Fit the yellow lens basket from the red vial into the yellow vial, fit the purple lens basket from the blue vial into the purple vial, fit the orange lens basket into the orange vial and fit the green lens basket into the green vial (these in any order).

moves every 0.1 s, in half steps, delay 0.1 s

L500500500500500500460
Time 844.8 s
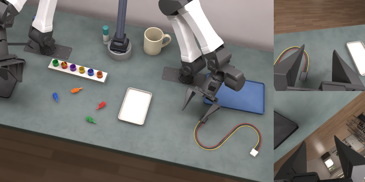C557 R399771432505572430580455460075 L560774399451555433418497557075

L496498500501502497460
L487496497504506494460
L468498498507516492500
L446506500513528489500
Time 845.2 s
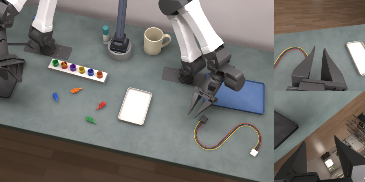C557 R399771432505572430580455460075 L559774399450556434419497559022

L429506497513536487500
L423504493510542484500
L420506491506544481500
L419506489504546480500
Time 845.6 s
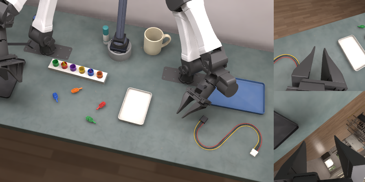C557 R399771432505572430580455460075 L545775400439562450435498576022

L417504485501546479500
L416504484499548480500
L413504483499546480500
L410506484498546479500
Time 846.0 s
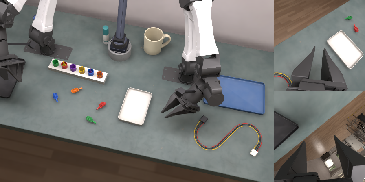C557 R399771432505572430580455460075 L533776401433566467455498589022

L403508485498546479500
L399508485497546477500
L395514490497546477500
L392518498501546475500
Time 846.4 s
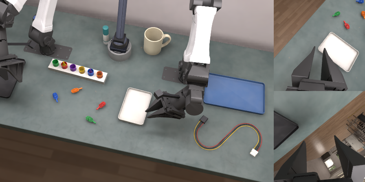C557 R399771432505572430580455460075 L516777402433573489484499599022

L391522505501548475500
L392524507498548474500
L395526509497550475500
L403526512497552477500
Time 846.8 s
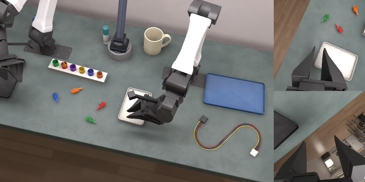C557 R399771432505572430580455460075 L499780403439579505508500600022

L409528514496556478500
L412530512496558478500
L417534512496560478500
L424536513496562478500
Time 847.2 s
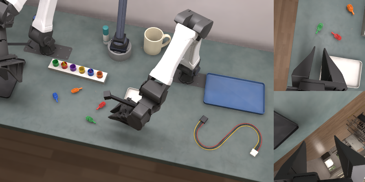C557 R399771432505572430580455460075 L484782404448584518533501594022

L437540513497556479500
L453542514496548482500
L471540514497538486500
L486536512
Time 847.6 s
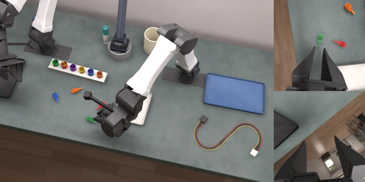C557 R399771432505572430580455460075 L474786404457587525552501586022

L495528507500518491500
hold
hold
hold
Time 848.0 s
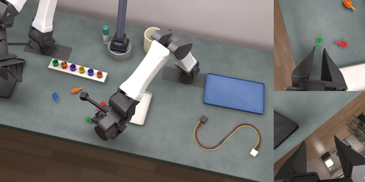C557 R399771432505572430580455460075 L473789405461588528558500582022

L501512502500504496500
L501524497507496501500
L501538493513490505500
L500550491514488506500
L497560495512488507500
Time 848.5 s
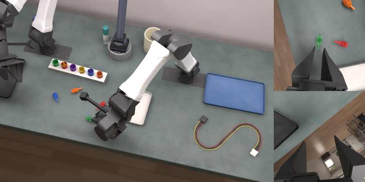C557 R399771432505572430580455460075 L473789404461588528558500582022

L500562496
L497552499
L496540500506496504500
L497532499
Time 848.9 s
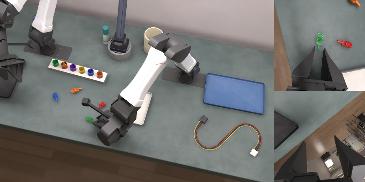C557 R399771432505572430580455460075 L473796404459586530555497583022

hold
hold
hold
L501520502506496499478
hold
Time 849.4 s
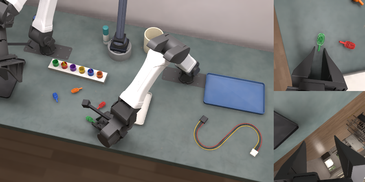C557 R399771432505572430580455460075 L473798404458585530555497583022

hold
hold
hold
hold
L498482496495502503500
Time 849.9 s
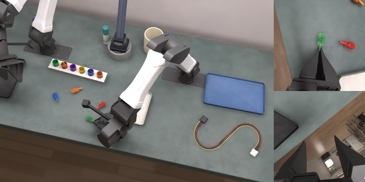C557 R399771432505572430580455460075 L473798404457585530555498584004

L494448492485510505500
L488438495475518508500
L482434500463528511500
L478438509456538515500
L474452524452544515500
L470462530450546516500
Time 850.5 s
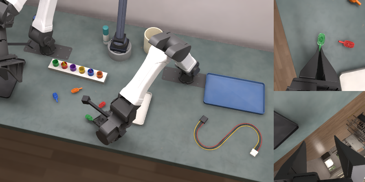C557 R399771432505572430580455460075 L472793404457586527561506579004

L465468528448546517500
L464468527446546518500
L465468528446546518500
L463468529446546518500
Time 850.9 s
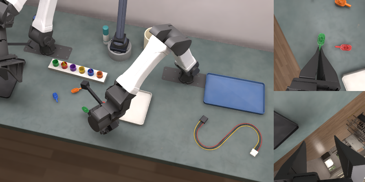C557 R399771432505572430580455460075 L467789410456588518575525561004

L464468531446546518500
L464468531447544519500
L464468531447544519500
L462468532447544519500
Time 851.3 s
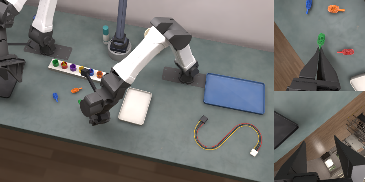C557 R399771432505572430580455460075 L462786416453588510583540538004

L462470532447544519500
L460470533447544519500
L461470535447544519500
L460470537447544519500
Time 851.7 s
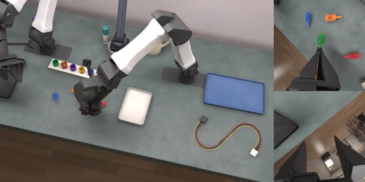C557 R399771432505572430580455460075 L457783422448586504585550516004

L460468537445544520500
L461468539445544520500
L463468538445544520500
L463468538448544521500
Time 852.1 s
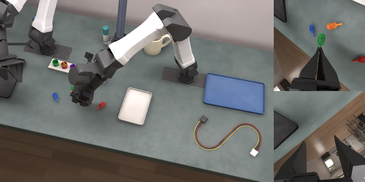C557 R399771432505572430580455460075 L451781430442582498581557486004

L462468537448544521500
L463468538448542521500
L461468539448542521500
L463468543448542521500
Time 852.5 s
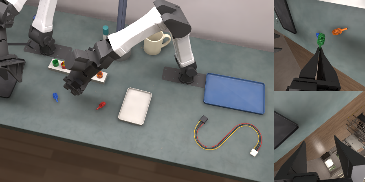C557 R399771432505572430580455460075 L447779436437577495573557463004

L462466545448544521500
L464466545447544524500
L466468544448544521500
L467484545449544519500
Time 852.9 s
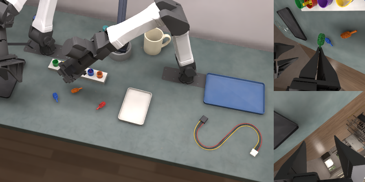C557 R399771432505572430580455460075 L442777444430571493557551436004

L467500545450544516500
L465508546451544513500
L465514546451544513500
L466516548451544513500
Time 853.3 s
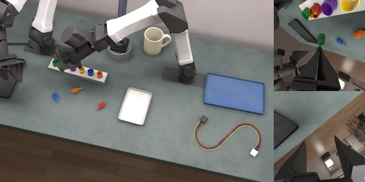C557 R399771432505572430580455460075 L438776451424565495542542419004

L466520548451544513500
L468520549451544513500
L470518548451544513500
L472518547453540512500
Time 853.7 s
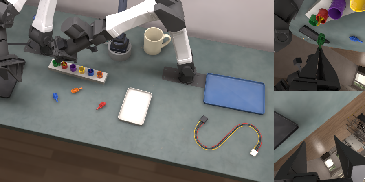C557 R399771432505572430580455460075 L434775459419559498522527406004

L475520544456538511500
L478522537462532510500
L483526533470528506500
L489526523478520504500
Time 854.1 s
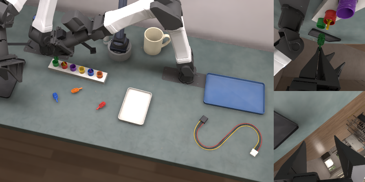C557 R399771432505572430580455460075 L431775467416554503504511401004

L493526517483514502500
L496526511489510501500
hold
hold
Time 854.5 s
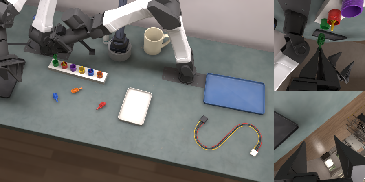C557 R399771432505572430580455460075 L429775470415552506495504400004

hold
L501534493501502497500
L500542487503500496500
L498544483505500497500
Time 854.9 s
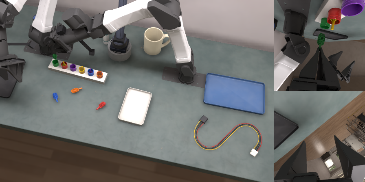C557 R399771432505572430580455460075 L429776470414551506495503400004

L496542487506500499500
L496542488
L495542494
L496546502
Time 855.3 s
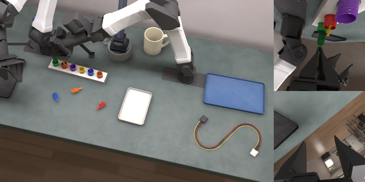C557 R399771432505572430580455460075 L429779468415552506495504400004

L497554504503500501500
L502560504
L504562503
L504554503501500497500
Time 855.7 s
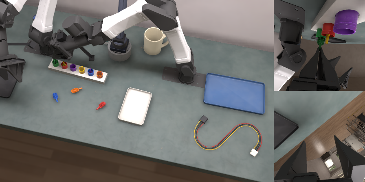C557 R399771432505572430580455460075 L429784468414551506495505400004

L501544502
L501534502
L503530501
hold
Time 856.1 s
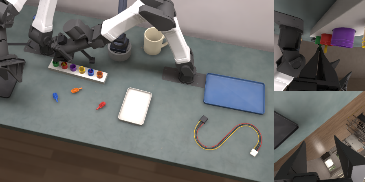C557 R399771432505572430580455460075 L429787468414551507495504400004

hold
hold
hold
L504526503503500496518
L504524503
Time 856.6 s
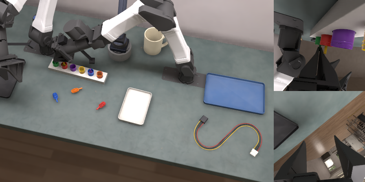C557 R399771432505572430580455460075 L429787468414551507495504400004

hold
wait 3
L504480500502500499500
L506444499
L518438496500502487500
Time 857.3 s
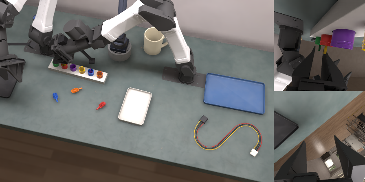C557 R399771432505572430580455460075 L429787468414551507495505400022

L531442491498504474500
L538456490497506463500
L547486488498506452500
L556510486498506445500
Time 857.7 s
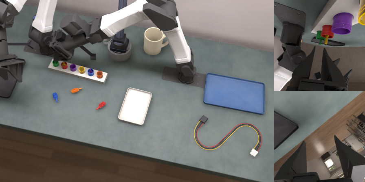C557 R399771432505572430580455460075 L431781467420560507494505400022

L557520485498504443500
L550524489498504447500
L540528491498504454500
L532530493
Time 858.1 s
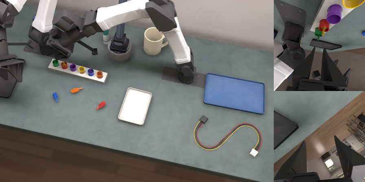C557 R399771432505572430580455460075 L434779466432573507495505400022

L524528495
hold
hold
L504514496
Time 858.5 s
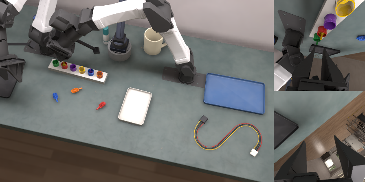C557 R399771432505572430580455460075 L437781466438578507495505400022

hold
L500512496500502496500
L500520500499498498500
L502532504497496499500
L501542506
L501554506
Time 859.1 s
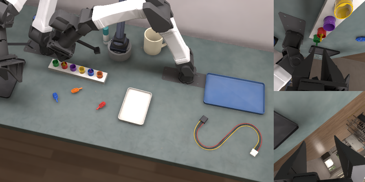C557 R399771432505572430580455460075 L437781466439579507495505400022

L500556504
L498552505499496498500
L498548505
L500544504
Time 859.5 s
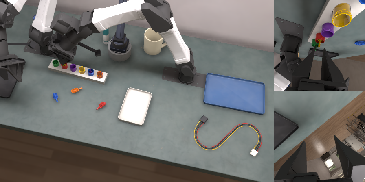C557 R399771432505572430580455460075 L438786466439579506495503400022

L502538504
hold
L500528504501498497500
L500526504500498496478
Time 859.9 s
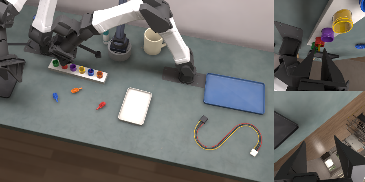C557 R399771432505572430580455460075 L438788466439579505496503400022

hold
hold
hold
hold
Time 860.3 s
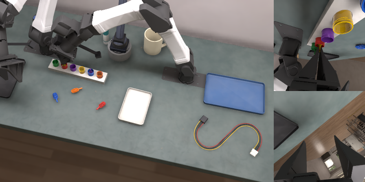C557 R399771432505572430580455460075 L438788466439579505496503400004

hold
L499480503501498502500
L499442503501498506500
L503428501
L505420502500498504500
L503410501
L504410498501500506500
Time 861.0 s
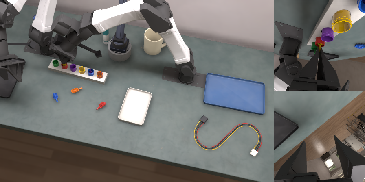C557 R399771432505572430580455460075 L438786466440579505496504400004

L522426491502502504500
L546444484501504502500
L567456478502506504500
L582464473502506508500
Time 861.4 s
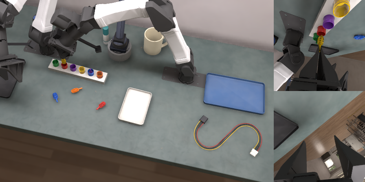C557 R399771432505572430580455460075 L439778465438578505496504400004

L588478470
L576488474
L552492483500504509500
L531496491
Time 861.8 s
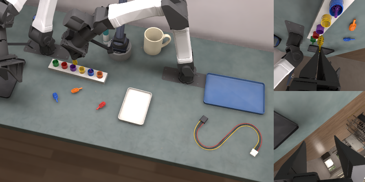C557 R399771432505572430580455460075 L453775461438578506496505400004

L516496496499504507500
hold
hold
hold
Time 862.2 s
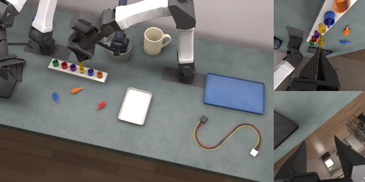C557 R399771432505572430580455460075 L456777460438578507495504400004

L497514499499502503500
L498538501496500497500
L496548502
L494552501497500499500
L493556499
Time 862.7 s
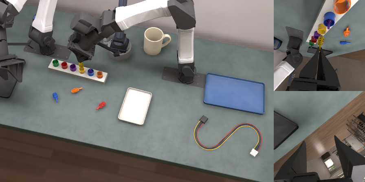C557 R399771432505572430580455460075 L456778461438578506495504400004

L496556500
L498552501
L496548502
L498544501497498499500
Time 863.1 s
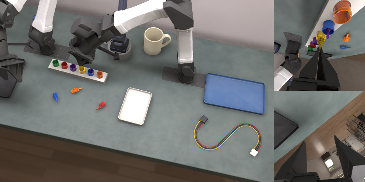C557 R399771432505572430580455460075 L456784461439579506495504400004

L498538501
L498532501
L499528503
hold
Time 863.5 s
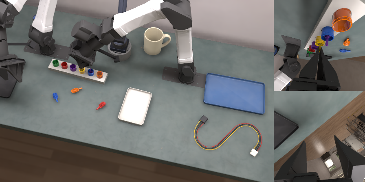C557 R399771432505572430580455460075 L456788461439579506495504400004

hold
hold
hold
L504518503498500496518
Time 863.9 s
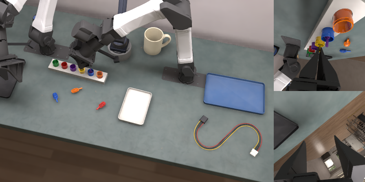C557 R399771432505572430580455460075 L456788461438578506495503400004

L504518503
hold
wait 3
L504484500499498498500
L509456496500498500500
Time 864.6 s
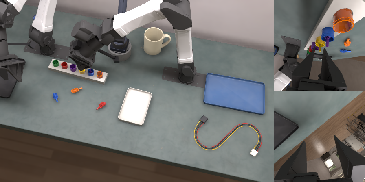C557 R399771432505572430580455460075 L456788461438578506495503400022

L522438485501490497500
L535428476499484494500
L548436474499482494500
L561458474500480491500
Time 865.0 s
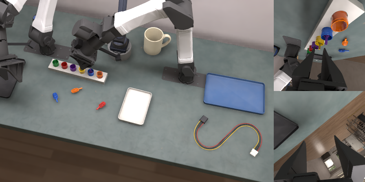C557 R399771432505572430580455460075 L458784460440580504497503400022

L560484477
L551504481501486488500
L543516488
hold
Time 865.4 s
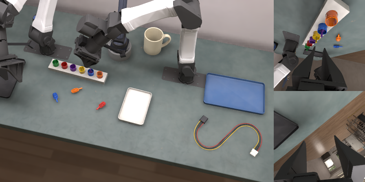C557 R399771432505572430580455460075 L463780457441581501502503400022

hold
hold
L509520500504496496500
L503536505507498496500
L501546506
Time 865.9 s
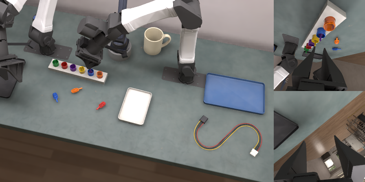C557 R399771432505572430580455460075 L465782457443582501503504400022

L496548506506500499500
L494548505
L496542504
L497534504
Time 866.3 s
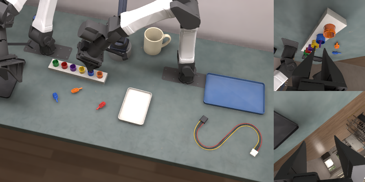C557 R399771432505572430580455460075 L465787458444583502503505400022

L499530503504498500500
hold
L499522503504498498500
hold
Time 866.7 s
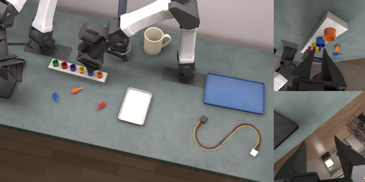C557 R399771432505572430580455460075 L465788458443582503503505400022

L501518502504498498478
hold
hold
hold
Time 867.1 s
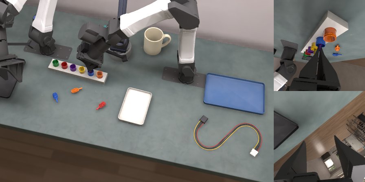C557 R399771432505572430580455460075 L465788458443582503503505400004

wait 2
L500486500503498501500
L500456500504498503500
L503444501503500501500
L507434501
L505424502501504502500
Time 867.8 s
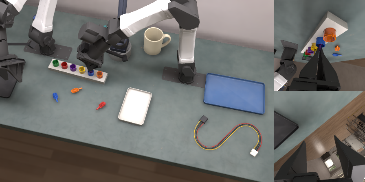C557 R399771432505572430580455460075 L465787458444583503503505400004

L506424504500508500500
L494432514500516496500
L473440527501524493500
L439454535500530496500
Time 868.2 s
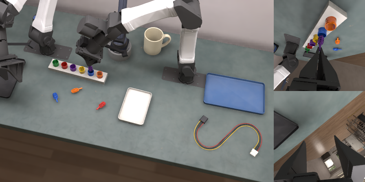C557 R399771432505572430580455460075 L464778459443582504501505400004

L408480539499532498500
L400514541500532500500
L410536535498528501500
L445552525499522498500
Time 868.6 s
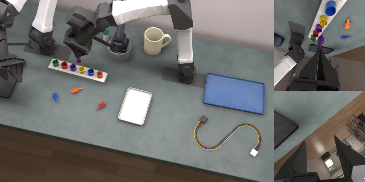C557 R399771432505572430580455460075 L453771462441580509491504401004

L474552515500516496500
L486538512
hold
hold
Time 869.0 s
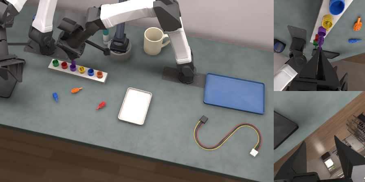C557 R399771432505572430580455460075 L448778464445583513484505401004

hold
L494502501501504506500
L495492494501502511500
L494498492
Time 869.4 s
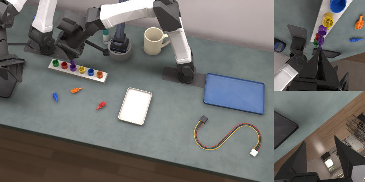C557 R399771432505572430580455460075 L447778464444582513484505401004

L492508493
L491524495501502506500
L489542496500502504500
L492554497
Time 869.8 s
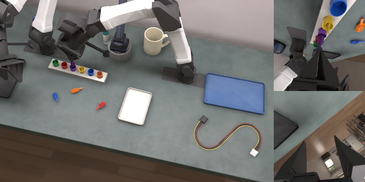C557 R399771432505572430580455460075 L447780464443581513484505401004

L496560497500502500500
L499558498
L499552498501502497500
L499542498
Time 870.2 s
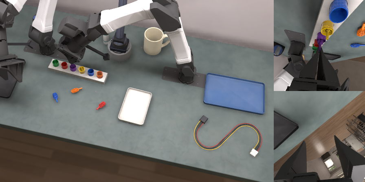C557 R399771432505572430580455460075 L447786464443581513484505401004

L499534498
hold
L499524498501502497500
hold
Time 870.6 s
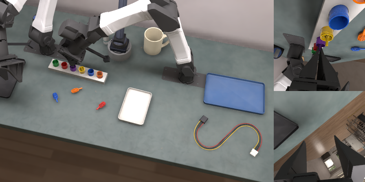C557 R399771432505572430580455460075 L447788464442581513484505401004

hold
L502520499500502496518
hold
L502518499
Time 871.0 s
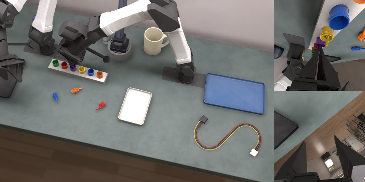C557 R399771432505572430580455460075 L447788464442581513484505401015

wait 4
L500474496501500502500
L499440489499496507500
L499432471498482510500
L502434450498466514500
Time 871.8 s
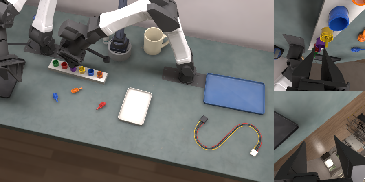C557 R399771432505572430580455460075 L447788464443581513484505401022

L506442426498450519500
L513460409498438519500
L525488403497432517500
L533512404498430514500
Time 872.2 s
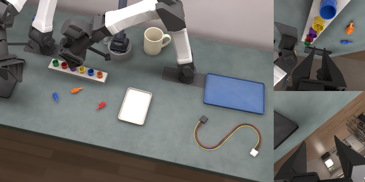C557 R399771432505572430580455460075 L448781456437578502501504400022

L531522413499432516500
L525524421499434516500
L518534433498442514500
L511542450498452510500
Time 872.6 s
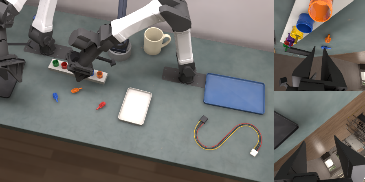C557 R399771432505572430580455460075 L455788445439578484528503404022

L506540472499466507500
L502534490500478504500
L499528498
hold
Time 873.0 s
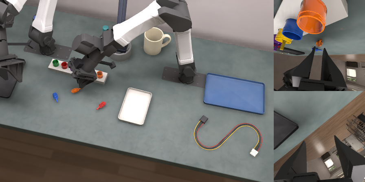C557 R399771432505572430580455460075 L456792441440576475541503409022

L500520500500494500500
hold
L503520501
L502530504501502497500
L504540507503506496500
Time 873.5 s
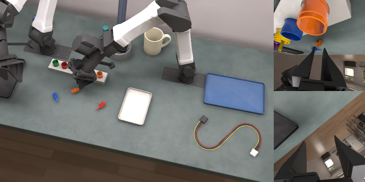C557 R399771432505572430580455460075 L456792441440575474543503410022

L501546506504506498500
L499548507
L498544505502506499500
L498540505
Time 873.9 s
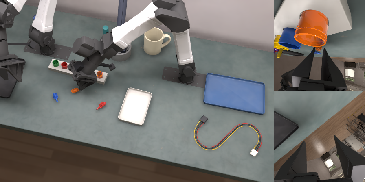C557 R399771432505572430580455460075 L456796441440576476542504409022

L500534504
L504530503499504498500
hold
L504524503501504497478
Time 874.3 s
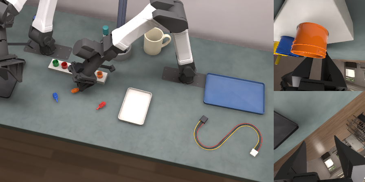C557 R399771432505572430580455460075 L456798442439576476542505409022

hold
hold
hold
hold
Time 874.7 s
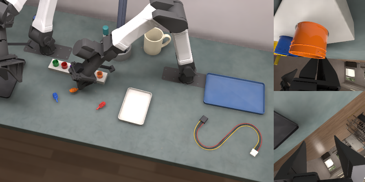C557 R399771432505572430580455460075 L455798441439575476542505409004

hold
L504492503505498497500
L504466503513494498500
L514470511522488489500
L527478518530480479500
L529470522539474474500
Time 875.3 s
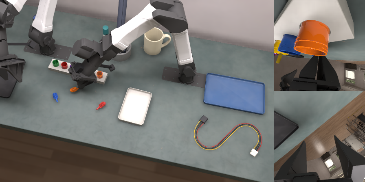C557 R399771432505572430580455460075 L456797442442578478544508410004

L532466524545468469500
L534462528550464466500
L535464530554462464500
L540474531557462461500
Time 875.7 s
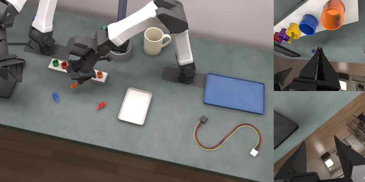C557 R399771432505572430580455460075 L456790443449585484554517417004

L546482535557462458500
L549484536559462457500
L547480537557460458500
L543478537558460460500
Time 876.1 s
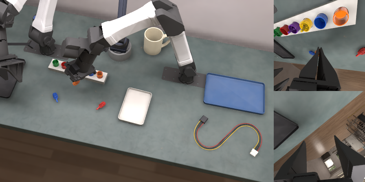C557 R399771432505572430580455460075 L460785446464593499570526433004

L538476537557460463500
L536476536557462463500
L534476532558462464500
L531476531557462465500
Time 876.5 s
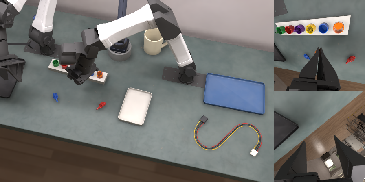C557 R399771432505572430580455460075 L463782449474596513581529449004

L528474529557462465500
L526474530557462467500
L523476529556462468500
L524478526557462467500
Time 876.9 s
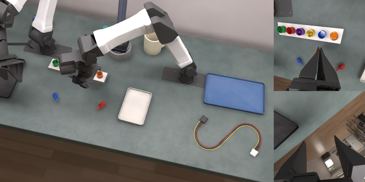C557 R399771432505572430580455460075 L466779451483594530591527468004

L524482526557464465500
L524484526557464465500
L523488524557464465500
L522486522555462466500
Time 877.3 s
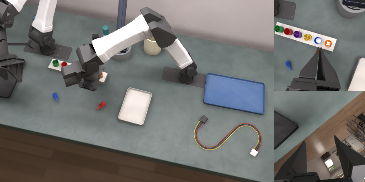C557 R399771432505572430580455460075 L470777453490587548597519487004

L521488521555462466500
L525496519555462466500
L521500516553466467500
L518504513546470471500
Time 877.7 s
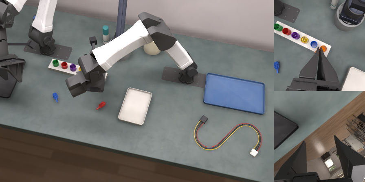C557 R399771432505572430580455460075 L473775454490575565600507506004

L514504511539474474500
L511506508530480480500
L508506507523484484500
hold
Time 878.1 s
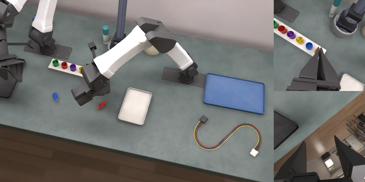C557 R399771432505572430580455460075 L475776455490568573599499515004

hold
hold
L504508504513498496500
L507508505517500498500
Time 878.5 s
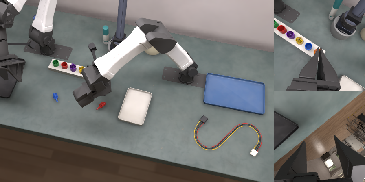C557 R399771432505572430580455460075 L475776455489566574599498516004

L507508505521500503500
L507508505525500505500
L507510505528500506500
L504514504527500505500
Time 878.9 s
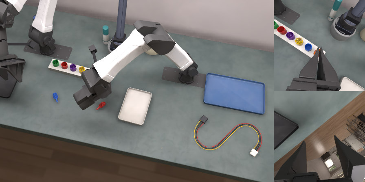C557 R399771432505572430580455460075 L475776455488561578599499516004

L501522502523500506500
L498528501518498509500
L497532499513498509500
L497536499
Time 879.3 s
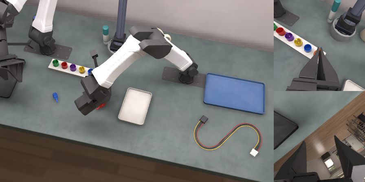C557 R399771432505572430580455460075 L475779456487556582599500515004

L495544498
L495550498
L497552499
L497550499504498503500
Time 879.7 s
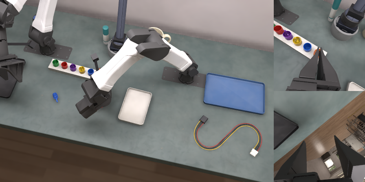C557 R399771432505572430580455460075 L475783456486554583599501516004

L500542500
L500534500
L500528500503498501500
hold
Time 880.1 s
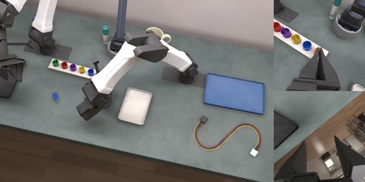C557 R399771432505572430580455460075 L475786456485553584599501516004

L502530499502500499500
hold
hold
L505534497497500495500
L508540494494500492500
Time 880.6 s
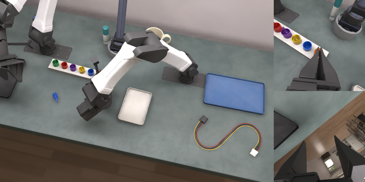C557 R399771432505572430580455460075 L474786456485552584599501517004

L510540493493500490500
hold
hold
L511534495494502492518
L511530495
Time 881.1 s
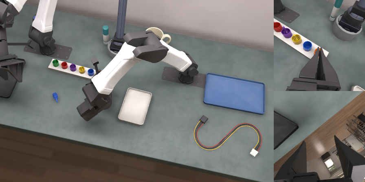C557 R399771432505572430580455460075 L474786456485552584598500518004

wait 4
L504488494495500498500
L498454492494500501500
L501434493496500500500
L502416495
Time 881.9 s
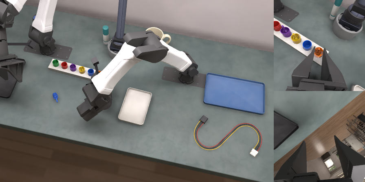C557 R399771432505572430580455460075 L475786456486553584599500517022

L502408495
L503414496495500503500
L504432496
L503450496496500502500
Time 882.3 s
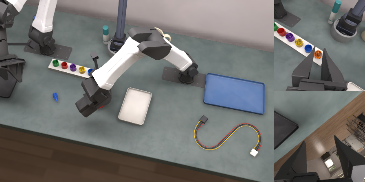C557 R399771432505572430580455460075 L474778455485554583599502517022

L503464496
hold
L502476495
hold
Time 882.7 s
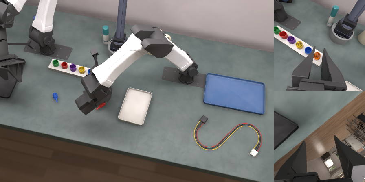C557 R399771432505572430580455460075 L475774456485553583599501517022

L501480493
L506488490489494501500
L514496484486490498500
L531500473478480495500
L550502462471472492500
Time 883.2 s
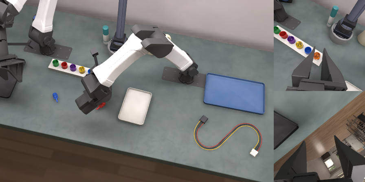C557 R399771432505572430580455460075 L475774455484555582598501519022

L566502452465466488500
L574500446462460487500
L580500445462460486500
L583502446462458486500
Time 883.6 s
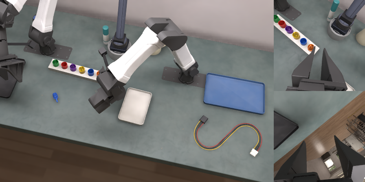C557 R399771432505572430580455460075 L483773451477563574595499531022

L580504449465462484500
L574506455469464486500
L559506462473470486500
L549506469479476488500
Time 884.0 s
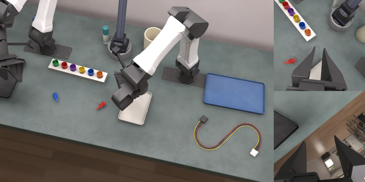C557 R399771432505572430580455460075 L495772444468574559588500548022

L536506478485482492500
L525504483488486495500
hold
hold
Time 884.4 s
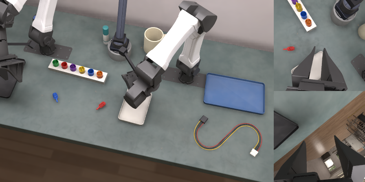C557 R399771432505572430580455460075 L501771441465579550583501556022

hold
hold
hold
hold
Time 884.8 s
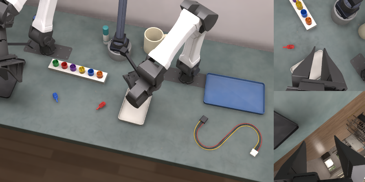C557 R399771432505572430580455460075 L501771441465580549582502557022

hold
hold
hold
hold
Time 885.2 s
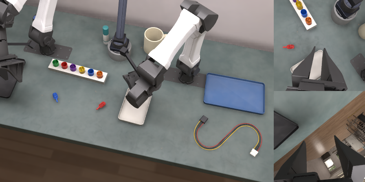C557 R399771432505572430580455460075 L501771441465580549582502557022

hold
hold
hold
hold
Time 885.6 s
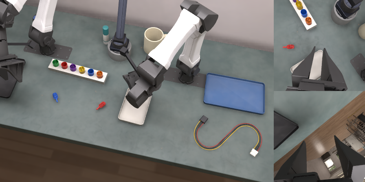C557 R399771432505572430580455460075 L501771441465580549582502557022

done
